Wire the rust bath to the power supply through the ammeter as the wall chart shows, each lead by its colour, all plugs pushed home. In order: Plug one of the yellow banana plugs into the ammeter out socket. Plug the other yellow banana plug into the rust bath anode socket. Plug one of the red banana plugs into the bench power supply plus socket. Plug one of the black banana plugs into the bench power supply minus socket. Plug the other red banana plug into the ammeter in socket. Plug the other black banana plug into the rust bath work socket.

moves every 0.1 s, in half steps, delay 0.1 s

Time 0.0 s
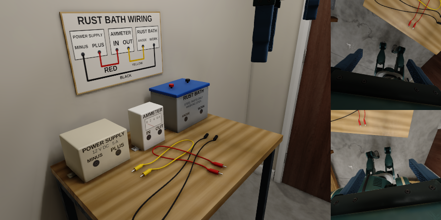C522 R592503402500600499546500589110e656474433 L541515343500600501546499589110e560476272

hold
B502498495
B507491483
B514482467
B519474453
B523469443
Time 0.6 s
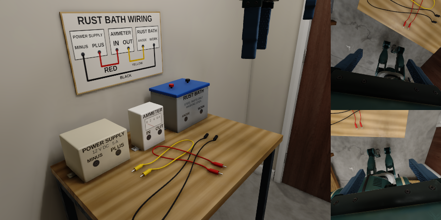C522 R595503411500600500551500586110e660474437 L540515355500600501552499586110e556476280

B524467439
B524468440
B521472447
B517478458
B510487474
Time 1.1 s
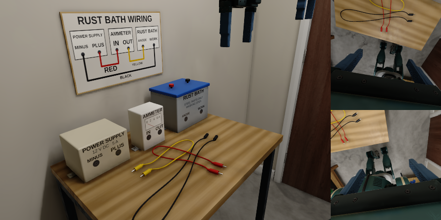C522 R612503441500600499569501573110e682474453 L546515399501600500569499572110e545476324

B504495489
hold
hold
hold
hold
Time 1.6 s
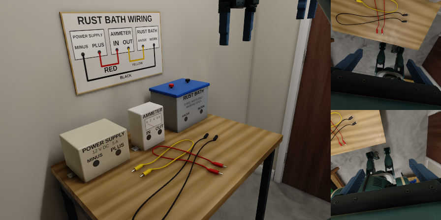C522 R613503443500600499570501572110e684474453 L547515401501600501570499571110e544476328

hold
hold
L492510500501496501460
L482520499503490503460e482514493
L465538496504482504460e470526488
L449556495506476508460e469530481
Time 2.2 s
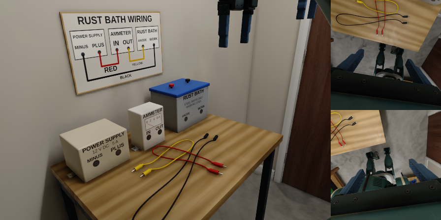C522 R614503443500600499570501571110e684474453 L545517402499600502567499574096e541478326

L435574495507468513460e460540478
L428582494507462513460
L422586494509460514462
L421588493507460515500e466542484
L422588491506460517500e465546491
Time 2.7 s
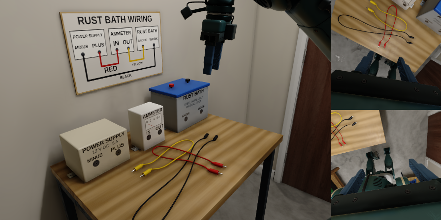C522 R613503443500600499570501571110e684474453 L529535400489599506544499590055e534486322

L421588493504460515500e465550499
L422588494503460517500e470546505
L422588494503460517500e468552510
L422588491502460518500e468556516
L422588491500460517500e471556522
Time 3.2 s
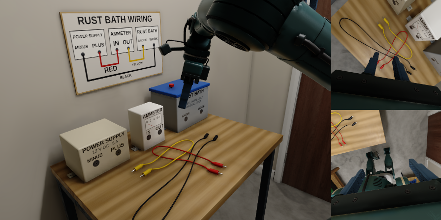C522 R614503443500600499570501571110e684474453 L509558399473596503509500600035e525499322

L424588493499460518500e478548531
L422586494497460520500e479552536
L422586494496460518500
L424584493496462516500e484556548
L433576494495466514500e488556547
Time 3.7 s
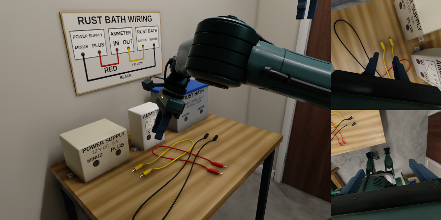C522 R614503443500600499570501571110e684474453 L488581397460591489473500596035e519513330

L443564495496470513500
L460544498497480509500
L476526499497488506500
L489512500499494504500
hold
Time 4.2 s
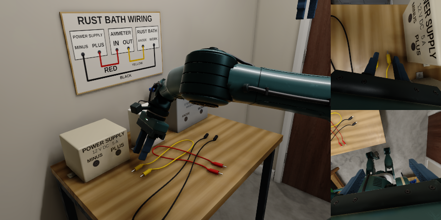C522 R614503443500600499570501571110e684474453 L475596395457587476451500587035e517523340

hold
hold
L497506503
L496518507
L496532513
L495542514
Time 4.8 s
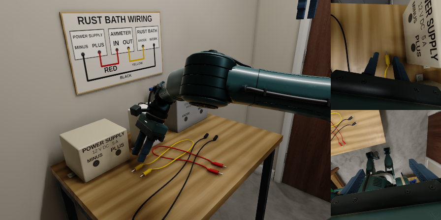C522 R614503443500600499570501571110e684474453 L474598396456586476451500587035e517524342

L496542513
L497536509501500499500
L499524504
L499516501500500500500
hold
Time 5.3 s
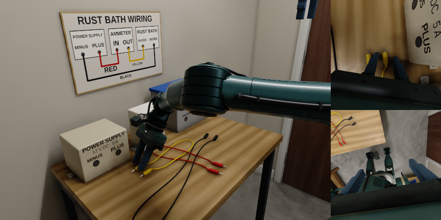C522 R614503443500600499570500571110e684474453 L474607399457587476450500587035e517530346

hold
hold
L500500500500500500465
hold
hold
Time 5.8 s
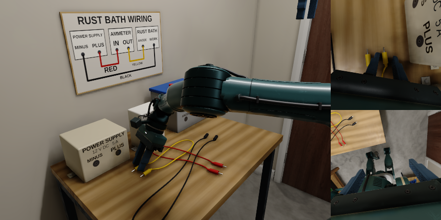C522 R614503443500600499570501571110e684474453 L473608399457587475450500587022e517531346

hold
hold
hold
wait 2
L500496500
L500488500
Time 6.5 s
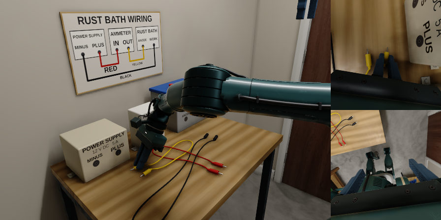C522 R614503443500600499570501571110e684474453 L473608399457587475450500587011e517531346

L503472503500506500500
L509460508500514500500e501468484
L514448517500526500500
L520444522499538499500
L524452529499550499500
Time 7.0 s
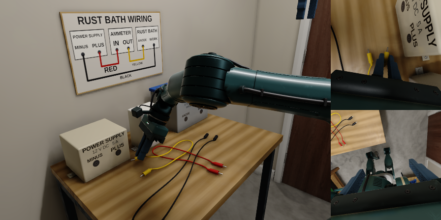C522 R614503443500600499570501571110e684474453 L476597402453587483467500594011e517524342

L530464535499556499500
L532480536500560500500
L533492538500560500500e500488475
L532498536499560499500e500492477
L533498538500560497500e498496479
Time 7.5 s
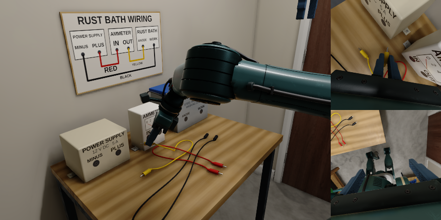C522 R614503443500600499570501571110e684474453 L484592410450586507514500599011e517520336

L533500538500560497500e498498479
L533500535500560500500
L530500532500554500500
L524498527500544500500
L520500520501532499500
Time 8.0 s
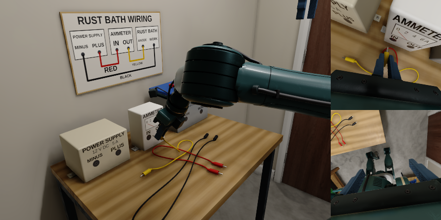C522 R614503443500600499570501571110e684474453 L492592419460587530561500580011e517520332

L513500513501520499500
L504500504500510500500
L501500501
hold
hold
L503504508
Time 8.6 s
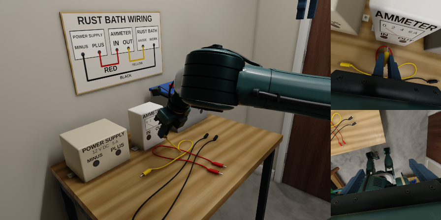C522 R614503443500600499570501571110e684474453 L494591421464586535570500571011e516521330

L507510518
L513516532
L515520542
L512518542e505506549
L506514537e506502540
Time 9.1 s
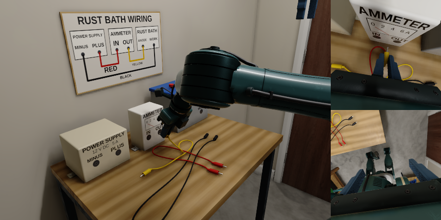C522 R614503443500600499570500571110e684474453 L496595427464587535570500571011e517522337

L499508527
L490504521
L482500521
L479500522
L478498520501500501500
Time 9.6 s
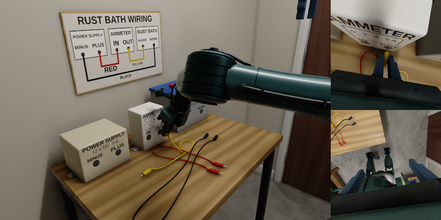C522 R614503443500600499570501571110e683474453 L495597435465587535570500571011e518524345

L479498519503500503500
hold
L490498507
L494498506503500503500
L496498504
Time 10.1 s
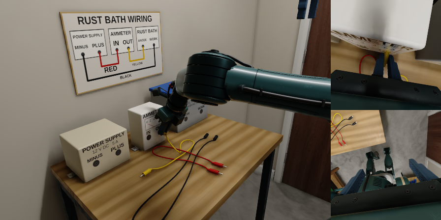C522 R614503442500600499570500571110e684474453 L494597436465587534570500571011e518525347

hold
L496498504
hold
hold
L496498504501500501516
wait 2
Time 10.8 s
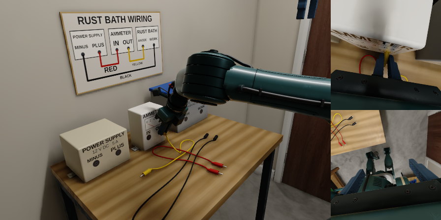C522 R614503443500600499570501571110e684474453 L493596437465587535570500571020e518525347

hold
hold
hold
L501498499
L503494497
L506486491500498500500
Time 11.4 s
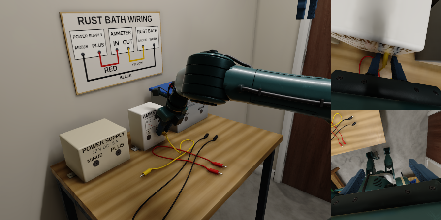C522 R614503443500600499570501571110e683474453 L494596437464587535570500571027e518524346

L507478484500494500500
L504474476500486500504
L500476466500474500500e501476484
L492484453500462500500e501478487
L485492446500450500500e501484490
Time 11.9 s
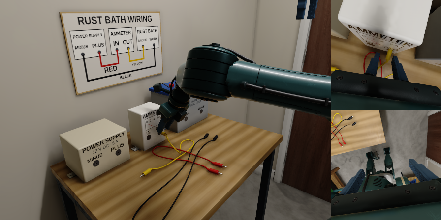C522 R614503443500600499570500571110e683474453 L494591432461587531563500578031e518521343

L481500442500444500500e501490493
L477502441500440500500
L478502439500440500500
L478502439499438501500
L479504438499440501500
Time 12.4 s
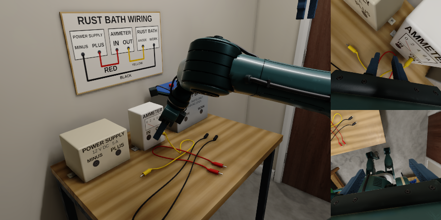C522 R614503443500600499570501571110e684474453 L489591415451587507513500599031e518519341

L481504439500440500500e500500500
L479508438501440501500e499504499
L479514441500440503500e499508504
L482524444499444501500e497516503
L484528451500450500500e497516506
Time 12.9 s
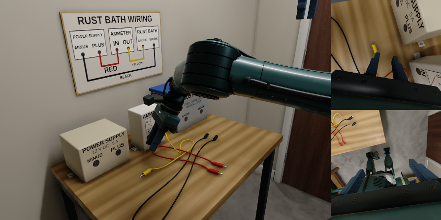C522 R614503443500600499570500571110e684474453 L484593401453587482465500594031e518520341

L488526461500462500500
L493520473500474500500
L497512486500486500500
hold
L499500499
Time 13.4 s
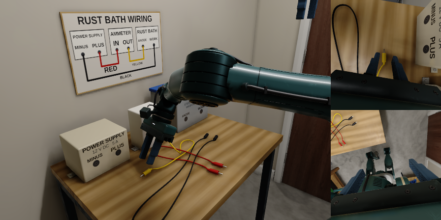C522 R614503443500600499570501571110e684474453 L481599392461587469438500578031e517523341

hold
hold
hold
L501508501
L501516501
L500528500
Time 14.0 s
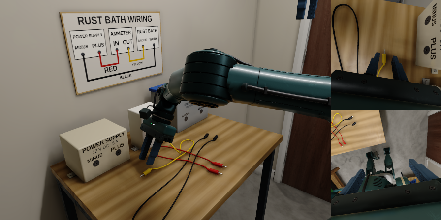C522 R614503443500600499570501571110e684474453 L481600392461587469438500578031e517524341

L499534501
L500536500499500501500e497528506
L500530500e497528500
L500522500e499518499
L500512500e499512499
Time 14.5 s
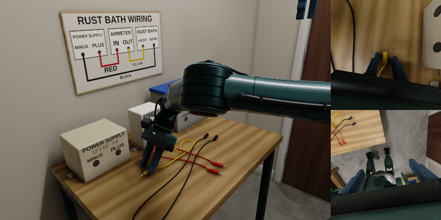C522 R614503443500600499570501571110e684474453 L481608392461586468438501578031e517530342

Le500504500
L500502500
hold
L500500500500500500469
hold
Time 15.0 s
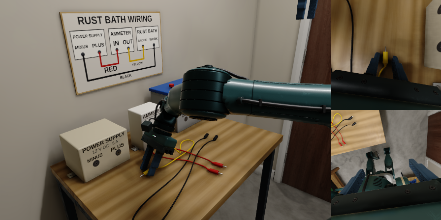C522 R614503443500600499570501571110e684474453 L481609392461586468438500578031e517530343

hold
hold
hold
hold
hold
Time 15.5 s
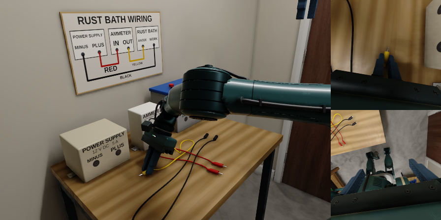C522 R614503443500600499570501571110e684474453 L481609392461586468438500578011e517530342

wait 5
L499494499
L500488500
L504474507501506501500
L512462517500512500500
L523448534500524500500
L533442549500534500500
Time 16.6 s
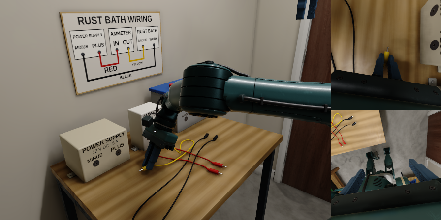C522 R614503443500600499570501571110e684474453 L483603394459586471442500582011e517527341

L542446563500544500500e509462511
L549456573499552499500
L553472580499556499500
L556486583500558500500
L556494585501560499500
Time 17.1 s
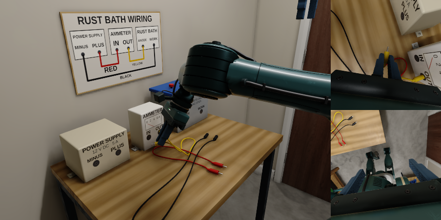C522 R614503443500600499570500571110e684474453 L493592410451586488477500597011e518521345

L558498584501560499500e509494528
L558498584500560500500e510494530
L558498584500560500500e512496534
L556500583499560499500e512502534
L555498581500558500500e512502531
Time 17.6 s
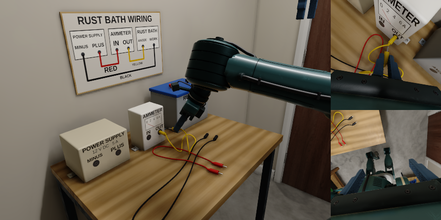C522 R614503443500600499570500571110e684474453 L510590434453586518536500593011e522520355

L552498573501552499500
L543498562501544499500
L530500543500530500500
L520500528500520500500
hold
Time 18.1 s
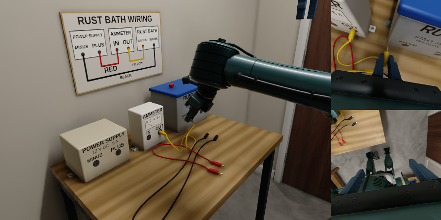C522 R614503443500600499570500571110e684474453 L521590449463586535568500573011e524521361

L503500503
L500500500
L500500500500500500500
L500502500
L504506507
L509512514
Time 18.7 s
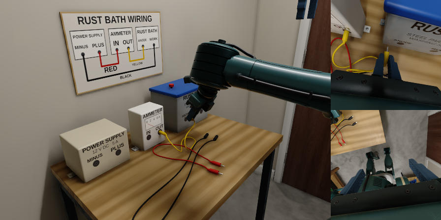C522 R614503443500600499570500571110e684474453 L522590450464586536570500571011e524522361

L516522527
L517528534
L516526535e520512539
L509520531
L498510525500502500500
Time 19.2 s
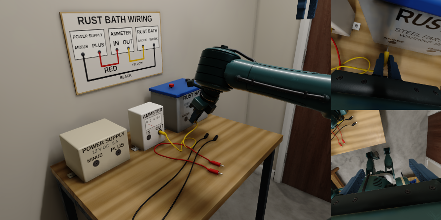C522 R614503443500600499570500571110e684474453 L525596458464586535570500571011e527525368

L488506521
L482502521500500500500
L479500522
L479498522501500501500
L482498519503500503500
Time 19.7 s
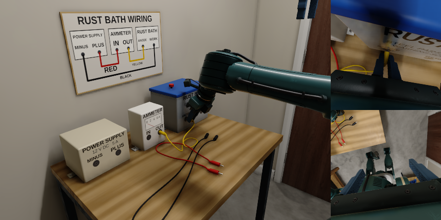C522 R614503442500600499570500571110e684474453 L523597463465587535570500571011e530528373

hold
L493498507
L494498506503500500500
L497498503
hold
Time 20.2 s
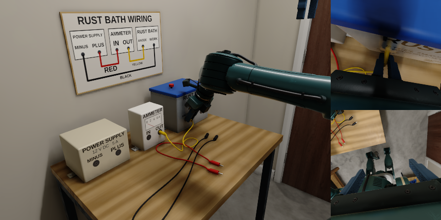C522 R614503443500600499570500571110e684474453 L522597464465587535570500571011e530528373

L497500503501502501500
hold
hold
L497498503500500500516
hold
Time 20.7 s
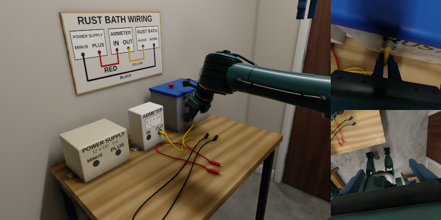C522 R614503443500600499570501571110e684474453 L522597464465587535571500571013e530528373

hold
hold
L501500499
L503496497
L506488494
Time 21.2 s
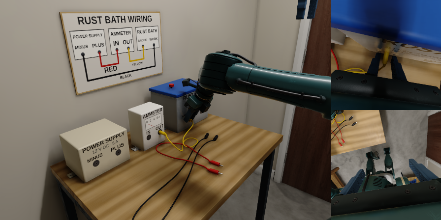C522 R614503443500600499570501571110e684474453 L522597464465587535571500571027e530528373

L508478489500504500500
L511474480500512500504
L514476469500524500500
L512482459500536500500e468480438
L511492452499550499500e465488430
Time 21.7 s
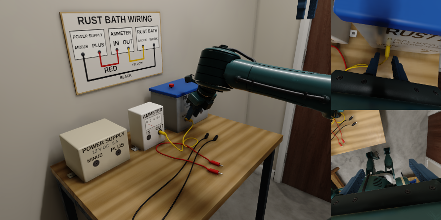C522 R614503443500600499570501571110e684474453 L524592458469587539579500562031e527525368

L511498449499560499500e465496421
L509502448499564499500
L509502445499564499500
L511504443499564499500
L512504445499566499500
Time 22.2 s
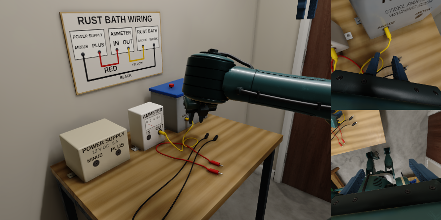C522 R614503443500600499570501571110e684474453 L527591443496587550600500507031e517526344

L511502446499566499500
L509500445499566499500
L511502443499566499500
L511502443499566499500e497516463
L511502443500564497500
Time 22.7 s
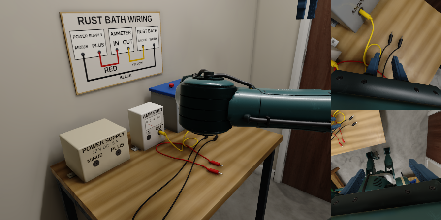C522 R614503443500600499570501571110e684474453 L529591430522587545590500457031e515531332

L509502442500564497500
L509502442500566500500
L509500442500566500500
L509500442500566500500e500506497
L508502440499564499500
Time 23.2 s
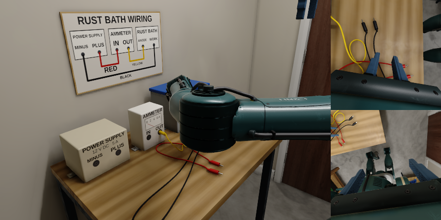C522 R614503443500600499570501571110e684474453 L531591415543586526552500414031e515535327

L508506440499564499500
L506512442499564499500
L505518441500566500500e499502504
L506522442500564500500e500502506
L505522446500558500500e500506506
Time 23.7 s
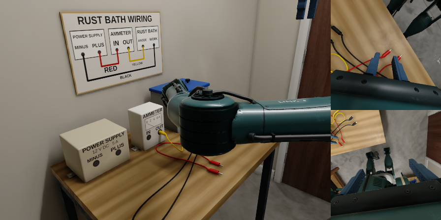C522 R614503443500600499570501571110e684474453 L533595398550587496491500400031e515537327

L505522455499550499500e500506503
L502516469499536499500
L501510479500522500500
L501504490500510500500
hold
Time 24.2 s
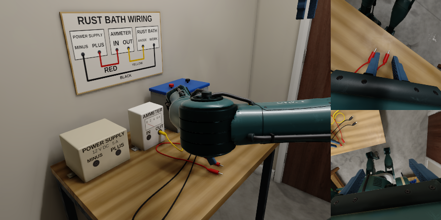C522 R614503443500600499570501571110e684474453 L534598391547586482463500407031e515538327

hold
hold
L499506499
L499516499
L497526497
L499532496
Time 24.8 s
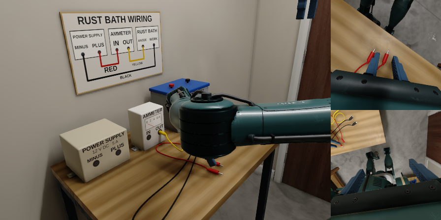C522 R614503443500600499570501571110e684474453 L534600391547586481463500407031e515539327

L500532497501500501500
L500530500
L500522500
L500512500
L500504500
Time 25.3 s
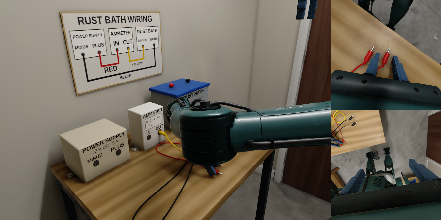C522 R614503443500600499570501571110e684474453 L534607390546587482463500407031e515542327

hold
L500500500499500501469
hold
L500500500500500500500
hold
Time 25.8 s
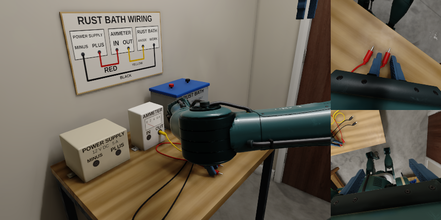C522 R614503443500600499570501571110e684474453 L534608390546587481463500407018e515542328

hold
hold
hold
hold
L500494500
L497488500500498500500
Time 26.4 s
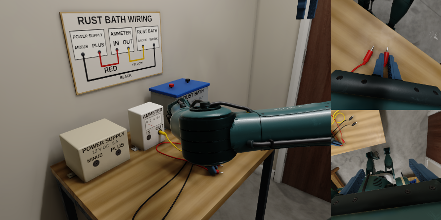C522 R614503443500600499570501571110e684474453 L534608390546587482463500407011e515542328

L494476503500492500500
L490466504500484500500
L480458506500472500500e500478477
L472456509500458500500e500476475
L463458512500446500500
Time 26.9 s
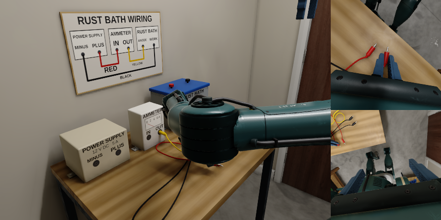C522 R614503443500600499570501571110e684474453 L530600391548587489478500403011e515539325

L459460513500440500500
L456468513500438500500
L456476513500438500500
L455486515501438501500
L455492515501436501500e507494467
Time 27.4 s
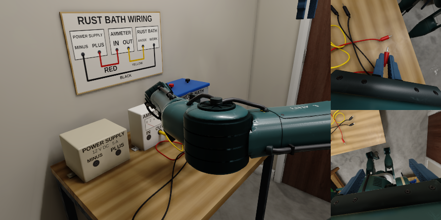C522 R614503443500600499570501571110e684474453 L520591395548587515531500405011e516536316

L456494513501436501500e507492467
L455494512500438500500e508490469
L455496512499438501500
L454496513499438501500
L454496513501436501500
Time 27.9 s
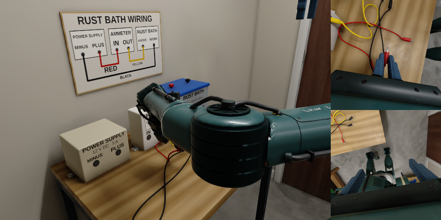C522 R614503443500600499570501571110e684474453 L507590398529587540581500441011e518535307

L452496512501436501500
L453496511500436500500
L453496511500438500500
L452496512500436503500
L453494511500436503500e500484503
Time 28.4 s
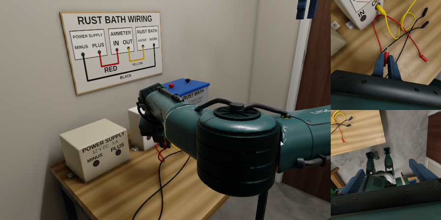C522 R614503443500600499570501571110e684474453 L494589401503587550600500494011e519534304

L453494511500436500500
L452494509500436500500
L452496509499436501500
L453494508500438503500
L458494509501444501500
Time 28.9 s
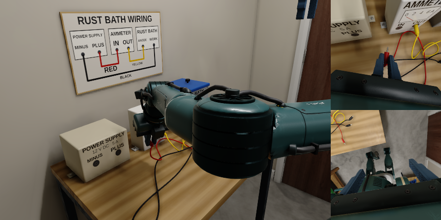C522 R614503443500600499570500571110e684474453 L483588404479587544590500543011e518531307

L463496506501450501500e495486528
L475496503501464501500
L484496502499478501500
L492500500500488500500
L497500500500496500500
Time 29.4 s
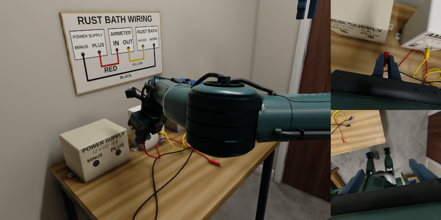C522 R614503443500600499570500571110e684474453 L476587405465587535571500570011e516529314

L500500500
hold
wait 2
L494506497
L487514490
L474524483
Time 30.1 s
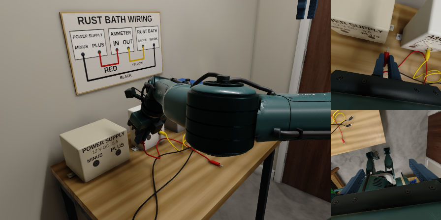C522 R614503443500600499570501571110e684474453 L476587405465587535571500571011e516529314

L464532476
L461532477499500499500
L463530478
L469522489
L474516495
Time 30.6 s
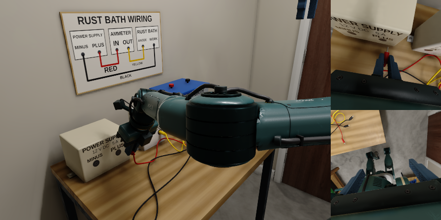C522 R614503443500600499570501571110e684474453 L467595399465587535571500571011e516533313

L477508506
L479504513
L480500520501500501500
L480498520
L480498520
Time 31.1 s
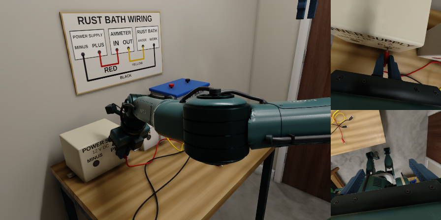C522 R614503443500600499570501571110e684474453 L461597401465587535570500571011e515534318

L482498519503500503500
L486498514
L493498507503500503500
L496498504501500501500
L499498501
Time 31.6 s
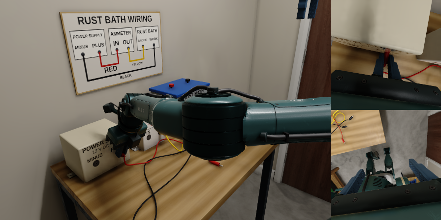C522 R614503443500600499570501571110e684474453 L460597403465587534570500571011e515534320

hold
hold
hold
L499498504501500501516
hold
hold
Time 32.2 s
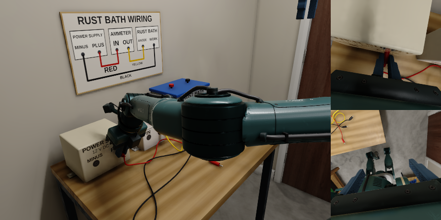C522 R614503443500600499570501571110e684474453 L460597403465587535570500571016e515534320

hold
hold
hold
L501498499
L504494496e500492497
L508486494500502500500e503484489
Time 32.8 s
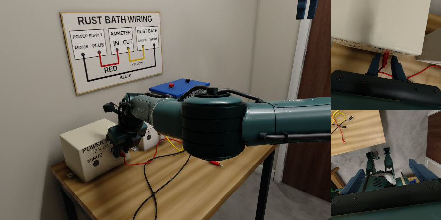C522 R614503443500600499570501571110e684474453 L460596403465587535570500571027e515534320

L518478495500506500500e503488483
L534474500500514500504e504490476
L551478508500526500500
L570486520499538499500
L585494533500550497500
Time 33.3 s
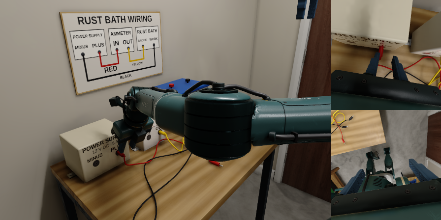C522 R614503443500600499570501571110e683474453 L467591403468587538577500564031e516531315

L595500540501558499500
L600504541501560499500
L601502542500560500500e497500514
L601502542499560499500e496500521
L600502541500560497500e496504524
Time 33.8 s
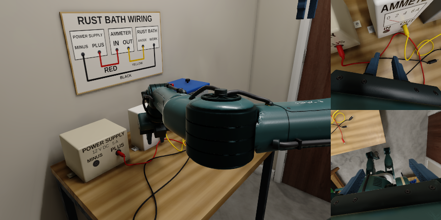C522 R614503443500600499570500571110e684474453 L491591412490587549598500519031e516533314

L601506540500562497500e495508534
L601510540501562499500e495508543
L601516540501560499500
L595524537500556500500
L583528533500550500500
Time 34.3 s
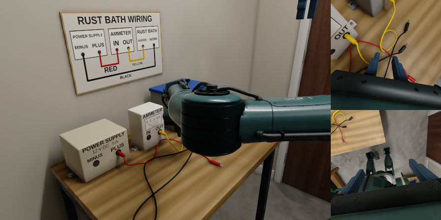C522 R614503443500600499570500571110e684473453 L520593424520587546592500461031e515535326

L563526525500538500500
L541520515501526499500
L524512507501514499500
hold
L501500501
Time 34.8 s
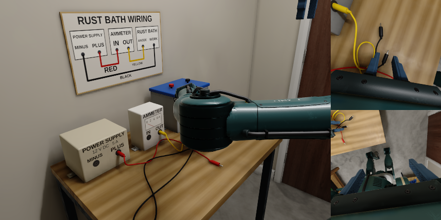C522 R614503443500600499570501571110e684473453 L532599428531586540579500439031e515539332

hold
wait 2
L499506499
L499514499499500501500
L499524496
L499530496e500504503
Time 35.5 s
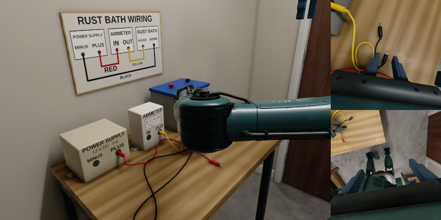C522 R614503443500600499570500571110e684473453 L532600428531587539579500439031e515540333

L497530494
L497526497
L499518499
L500512500
hold
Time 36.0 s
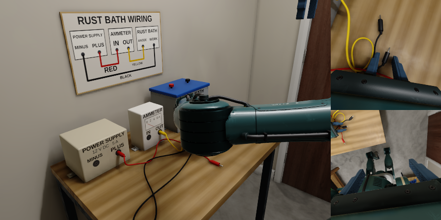C522 R614503443500600499570501571110e684474453 L531607427530587539579500439031e515541333

L500502500
L500500500500500500469
hold
hold
hold
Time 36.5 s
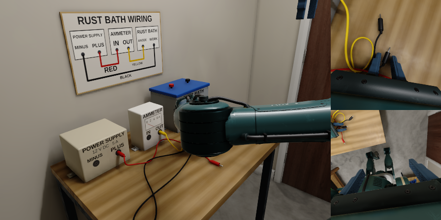C522 R614503443500600499570500571110e684474453 L531607427530587539579500439021e515542333

hold
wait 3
L500496500
L499488499500498500500
L491474494500494500500
L481464490500488500500
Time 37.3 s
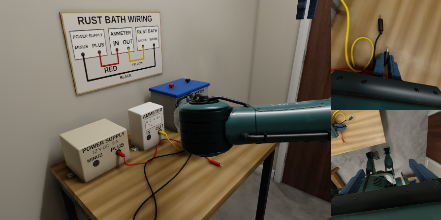C522 R614503443500600499570501571110e684474453 L531606427530587539579500439011e515541333

L462454482500476500500
L444448471500466500500
L426450461500456500500
L413458455500448500500e505476441
L406472450500444500500e508476440
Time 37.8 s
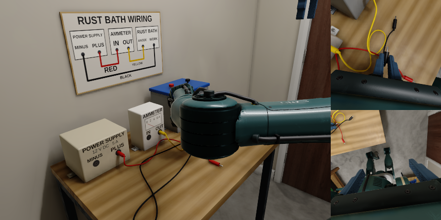C522 R614503443500600499570501571110e684474453 L518594420518587546593500464011e515535319

L405482449500442500500
L403488448500440500500
L400490448499440501500
L399492446499440501500
L402492446500440503500
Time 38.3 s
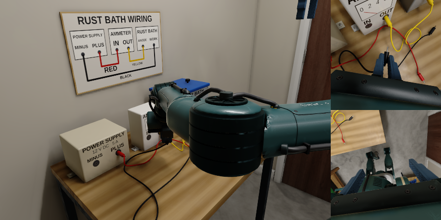C522 R614503443500600499570501571110e684474453 L495590408495587549599499511011e517533309

L403492445500440503500e507492479
L404490446500442500500e503492491
L413490452500448500500e500494500
L427494460499456501500e500492503
L450496471500468503500e499496504
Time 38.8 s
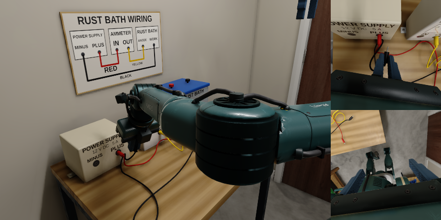C522 R614503443500600499570500571110e684474453 L470587395472587541581499558011e518532305

L469496483500480503500
L484500490500490500500
hold
L500500500500500500500
hold
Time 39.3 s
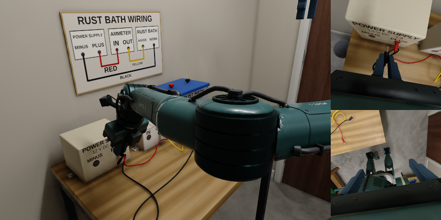C522 R614503443500600499570501571110e684474453 L462587390465587535570500571011e518531306

L500500500
L494506497
L486512492
L473522485
L463528481
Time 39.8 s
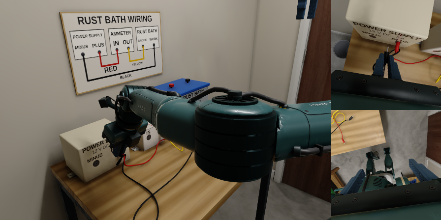C522 R614503443500600499570501571110e684474453 L461588390465587535570500571011e518531306

L459532479
L460528484
L467522488
L475516498
L479508505
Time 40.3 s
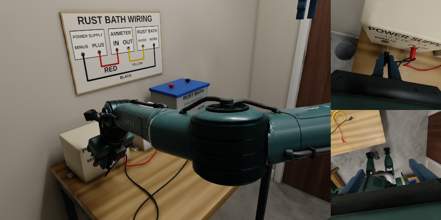C522 R614503443500600499570500571110e684474453 L452595385465587535570500571011e517535308

L480504512
L479500519
L478498523
L478496523501502504500
L480496520
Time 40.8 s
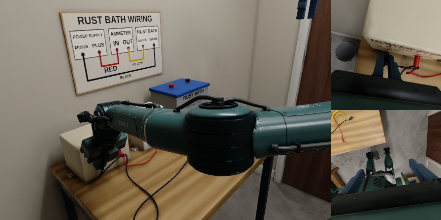C522 R614503443500600499570501572110e684474453 L447597388465587534570500571011e516536315

L486498514
L492496509503500503500
L494498509
L497498506
L497498506503500503500
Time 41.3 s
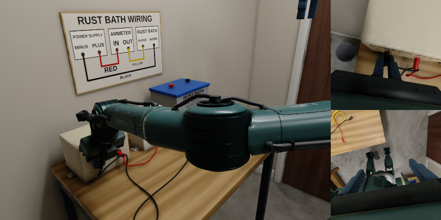C522 R614503443500600499570501571110e684474453 L446597389466588534571500571011e516536316

hold
hold
L496498507501500501516
hold
hold
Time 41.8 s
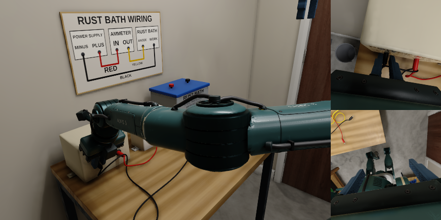C522 R614503443500600499570501571110e684474453 L445596389465587534571501571021e516536316

hold
L503496497
L504492496e501492493
L510484493500502500500e503486486
L517476491501506499500
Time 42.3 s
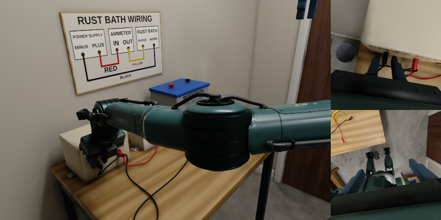C522 R614503443500600499570500571110e684474453 L446595389465587534571501571027e516536316

L528474494501516499504
L540478499500530500500
L552486503500544500500
L562496508500554500500
L568500513500560497500
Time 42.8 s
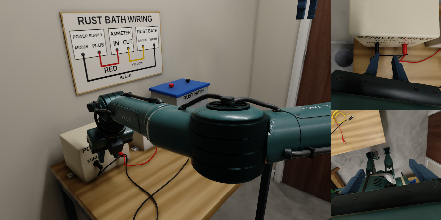C522 R614503443500600499570501571110e683474453 L456590388474587542586501551031e517534308

L570502515500564497500
L567502515501564499500e501502496
L568504513500564500500
L570502515500564500500
L569502512500564497500
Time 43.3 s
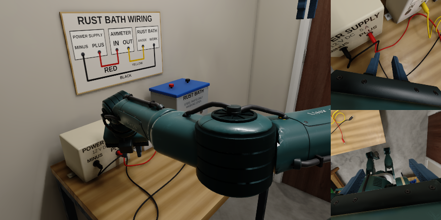C522 R614503443500600499570500571110e684474453 L473590392500587549600501498031e518535305

L569502512500564497500
L568502510499564499500
L568500513500564500500
Re501500499 L568500510501564499500e493498527
L568500510501562499500
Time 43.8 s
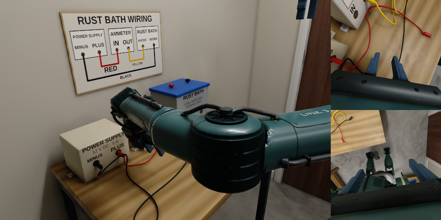C522 R614503443500600499570501571110e684474453 L493591395530587539579500439031e517537310

L567502509499562499500
L568502510499564499500
L565502510499564499500
L565502510500562500500e494496541
L564502509500562500500
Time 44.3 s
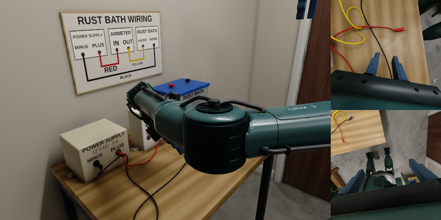C522 R614503443500600499570500571110e684474453 L509591397545587519539500408031e515538317

L564504509499562499500
L565510508499564499500
L567516509499564499500
L565520510500562497500e502504552
L560524510499558499500
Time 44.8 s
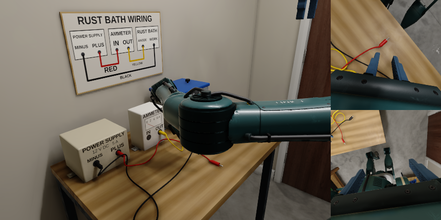C522 R614503443500600499570500571110e684474453 L528594400548587489478500403031e515538333

L551522508500552500500
L541516506500542500500
L528510502500528500500
L516506501500516500500
hold
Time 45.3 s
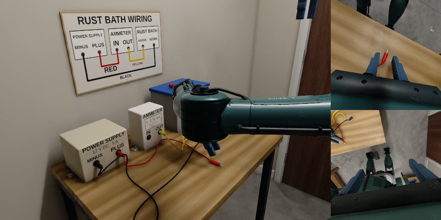C522 R614503443500600499570500571110e684474453 L537598401542587473447499415031e516540341

L501500501
hold
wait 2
L500508500
L499516499
L499526499501498499500
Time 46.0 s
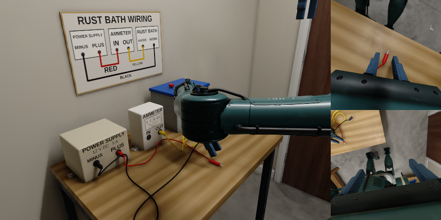C522 R614503443500600499570501571110e684474453 L537599401542587473447500415031e516540341

L497532497
L497534497
L499530499500498500500e501508504
L500522500
L500512500
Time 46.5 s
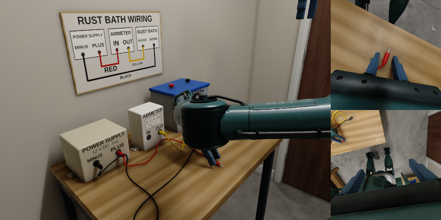C522 R614503443500600499570501571110e684473453 L537607401543587474448500414031e516544341

hold
hold
L500500500500500500469
hold
hold
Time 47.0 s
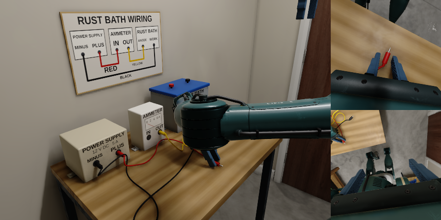C522 R614503443500600499570501571110e684473453 L537608401543587475448500414024e516544341

hold
hold
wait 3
L500494500
L500488500
L497476503500494500500
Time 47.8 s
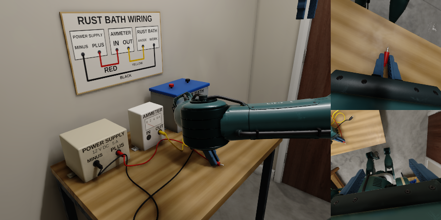C522 R614503443500600499570501571110e684473453 L537608401543587474448500414011e516544341

L494468506500484500500
L489460511500472500500
L483458514500460500500
L479458519500448500500e495482470
L478462520500442500500e495480465
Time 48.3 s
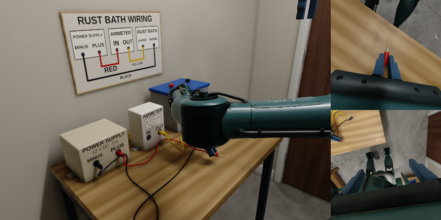C522 R614503443500600499570501571110e684473453 L534598403548587485469500405011e515540336

L476468522500438500500e497484463
L475474523500438500500e497490469
L475482523500438500500e498492467
L475490523501438501500e498492465
L473494522501438501500
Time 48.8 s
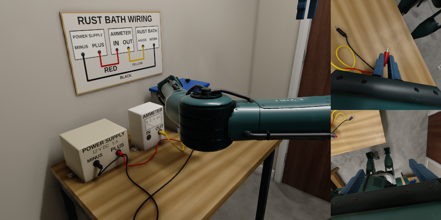C522 R614503443500600499570501571110e684474453 L529591408550586509519500402011e515537330

L472496523499438501500
L473498522500438500500
L472496523501438501500
L472496520501438501500
L472496520499438501500e501486487
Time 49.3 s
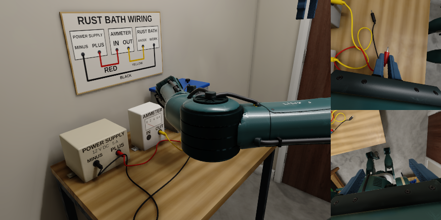C522 R614503443500600499570501571110e684474453 L521590414537586534568500427011e515536322

L471496522500438500500e501482490
L471494522501438501500
L472496520501438501500
L472494520500438500500
L469494520500438500500
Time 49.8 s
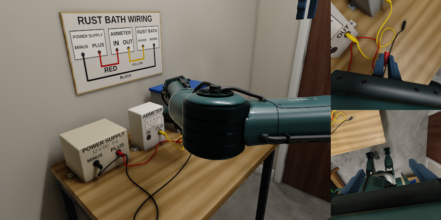C522 R614503443500600499570501571110e684473453 L514589420513587548596500473011e515533319

L469496520500436500500
L471496519501436501500e500476525
L472494517500436503500e500476531
L472492517500438503500
L471494519500438500500
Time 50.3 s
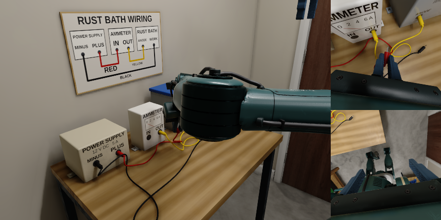C522 R614503443500600499570500571110e684474453 L507588425485587548596500529011e515528324

L473496516500444500500
L479496513501452501500
L485496507501466501500
L490498504500478500500
L494500503500490500500
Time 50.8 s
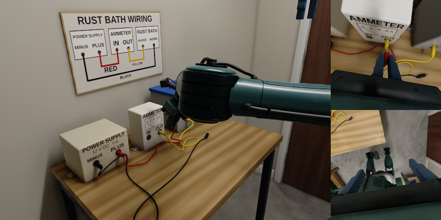C522 R614503443500600499570500571110e684474453 L501587428466586537574500567011e516527334

hold
hold
hold
L494506494
L487512490e500498492
L474524481
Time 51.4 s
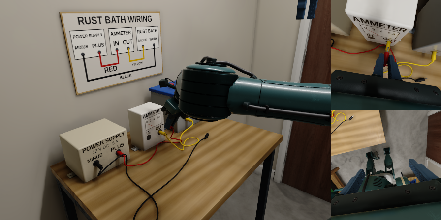C522 R614503443500600499570501571110e684474453 L500587428464586535571500571011e516527335

L466530475
L461536474
L463532478
L469524486
L474516495
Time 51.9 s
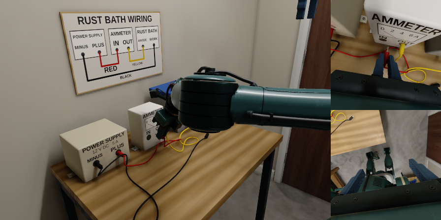C522 R614503443500600499570501571110e684474453 L492595423465587535571500571011e515530330

L479508505
L480504512
L479502519
L479500522501500501500
L480498520
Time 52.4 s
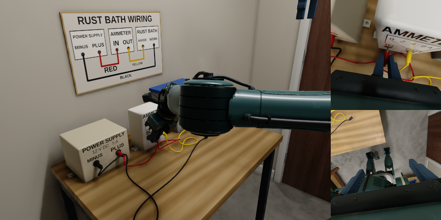C522 R614503443500600499570501571110e684474453 L485597425465587535571500571011e515532334

L483498517
hold
L493500507
L497500503
L499500501503500500500
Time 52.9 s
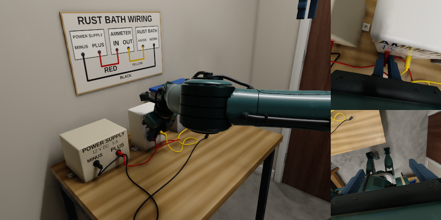C522 R614503443500600499570500571110e684474453 L484597426465587535571500571011e515532335

hold
L499500501500500500500
hold
hold
L499500501500500500516
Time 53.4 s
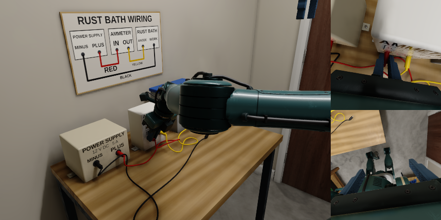C522 R614503443500600499570501571110e684474453 L484597426465587535570500571011e515532335

hold
L500500500
hold
L501498499
L503494497
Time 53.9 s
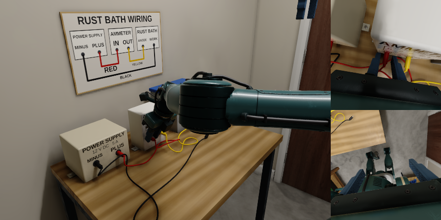C522 R614503443500600499570501571110e684474453 L484597426465587535571500571027e515532335

L507488496e500490494
L515482496500504500500e500484492
L527476498500510500504
L547476509500522500500
L565482522500534500500
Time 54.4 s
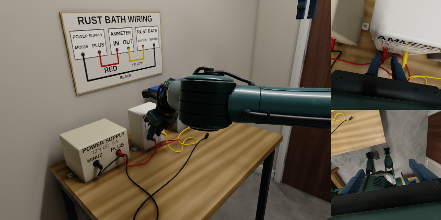C522 R614503443500600499570500571110e684473453 L487593426466587536573500569030e515530333

L585490536500546500500
L600498547501556499500e502498516
L607502551500562497500e502502527
L607504551499562499500e503504534
L607510551499560499500e505510544
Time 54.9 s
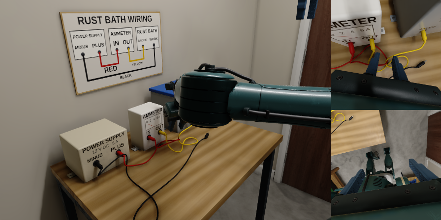C522 R614503443500600499570500571110e684473453 L512591436487587548596500527031e516529337

L604522548500558500500e506518548
L591526544501552499500e508518547
L575528534501544499500
L553526523499530499500
L533518515500518500500
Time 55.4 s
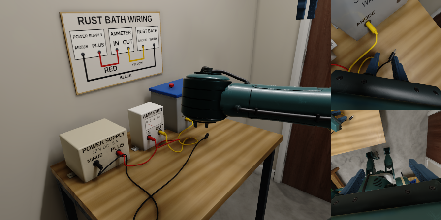C522 R614503443500600499570501571110e684474453 L535597447509587549598500482031e518534348

L516510507500508500500
hold
L500500500
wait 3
L499506499
L500514497
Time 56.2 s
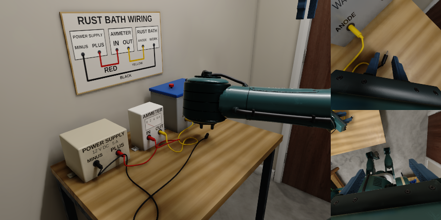C522 R614503443500600499570500571110e684474453 L538598448512587549597500477031e518535349

L500526494
L500532494
L500532494
L500526497
L500520497
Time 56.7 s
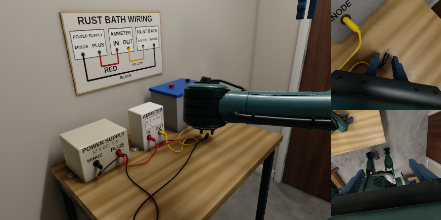C522 R614503443500600499570501571110e684474453 L538605447512587549597500477031e518539349

L500512500
hold
hold
L499500501500500500469
hold
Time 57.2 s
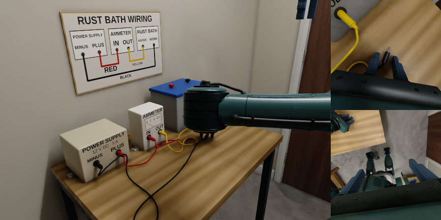C522 R614503443500600499570501571110e684474453 L538607447512587549597500477031e518540349

L500500500
hold
hold
hold
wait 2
L500494500
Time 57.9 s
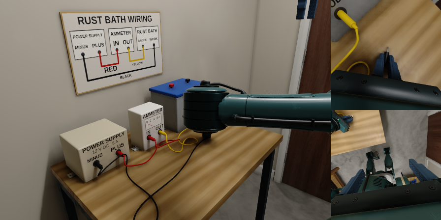C522 R614503443500600499570501571110e684474453 L538607447512587549597500477011e518540349

L500486500
L500472506500494500500
L500458511500486500500e501470504
L503446520501476501500e506460520
L505442530501464501500
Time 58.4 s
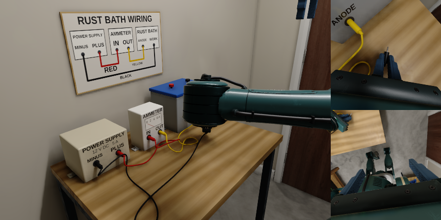C522 R614503443500600499570500572110e684474453 L538601448509587549599500483011e518537349

L505450538501454501500
L505462544501446501500
L505478547501442501500
L505488547501440501500e536482569
L505494547503440500500e542486572
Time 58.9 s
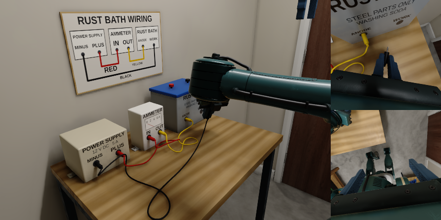C522 R614503443500600499570500571110e684473453 L540591459486587548596500527011e523529361

L506494545503442500500
L505496538500448500500
L505496532500458500500
L503498523501470501500
L503500514501480501500
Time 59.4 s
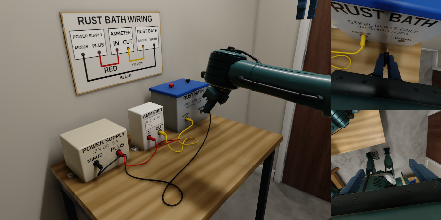C522 R614503443500600499570500571110e684473453 L541590469467587537575500567011e534527378

L500500506
hold
hold
hold
L504506507
L509512514
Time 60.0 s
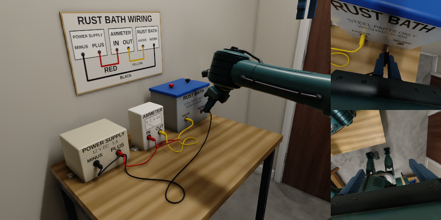C522 R614503443500600499570500571110e684473453 L541590470464586535570500571011e537528381

L517522525
L519526535
L515526534
L506518531
L496510524
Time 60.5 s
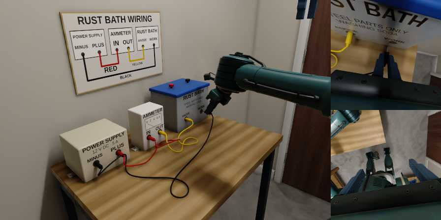C522 R614503443500600499570501571110e684473453 L544596477464587535570500571011e544533388

L488504521e517504514
L482502521
L479500522
L478498520
L480498517503500503500
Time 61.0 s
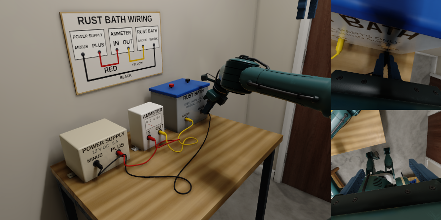C522 R614503443500600499570500571110e684474453 L542597482465587535570500571011e547535391

hold
L492498506503500503500
L493498504503500500500
L496498501
hold
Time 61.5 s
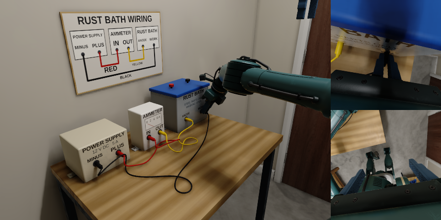C522 R614503443500600499570500571110e684474453 L541597483465587534570500571011e548535391

hold
hold
L497498503501500501516
hold
hold
hold
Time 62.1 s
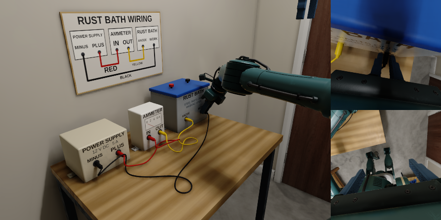C522 R614503443500600499570501571110e684474453 L541597483465587535570500571022e548535391

L501498499
L503492494
L507480490
L515468484
L527454476500500500540
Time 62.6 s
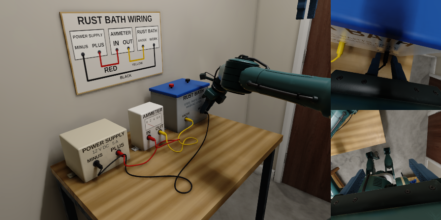C522 R614503443500600499570501571110e684474453 L541595482465587535570500571027e547534390

L536440466500500500540e480450478
L542432457499500499540e481442476
L547428451
L550430451
L545436454
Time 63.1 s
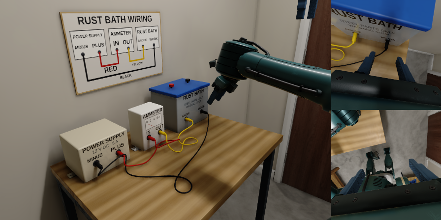C522 R614503443500600499570501571110e684473453 L551580473465587535571499571057e542522385

L535450464
L524466476
L515482487
hold
hold
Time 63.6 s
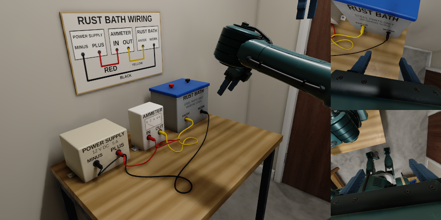C522 R614503443500600499570501571110e684473453 L559568465465587535571500571070e540514381

hold
hold
L500500500
hold
hold
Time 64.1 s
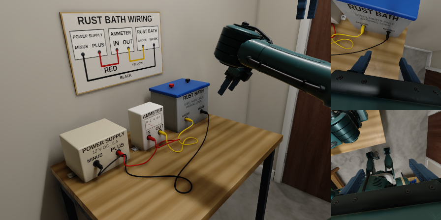C522 R614503443500600499570501571110e684473453 L559568465465587535571500571070e540514381

hold
hold
hold
hold
hold
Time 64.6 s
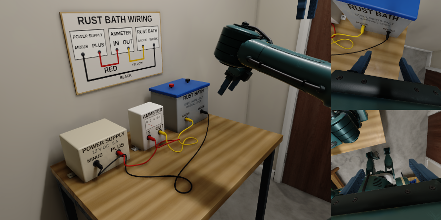C522 R614503443500600499570501571110e684473453 L559568465465587535571500571070e540514381

done
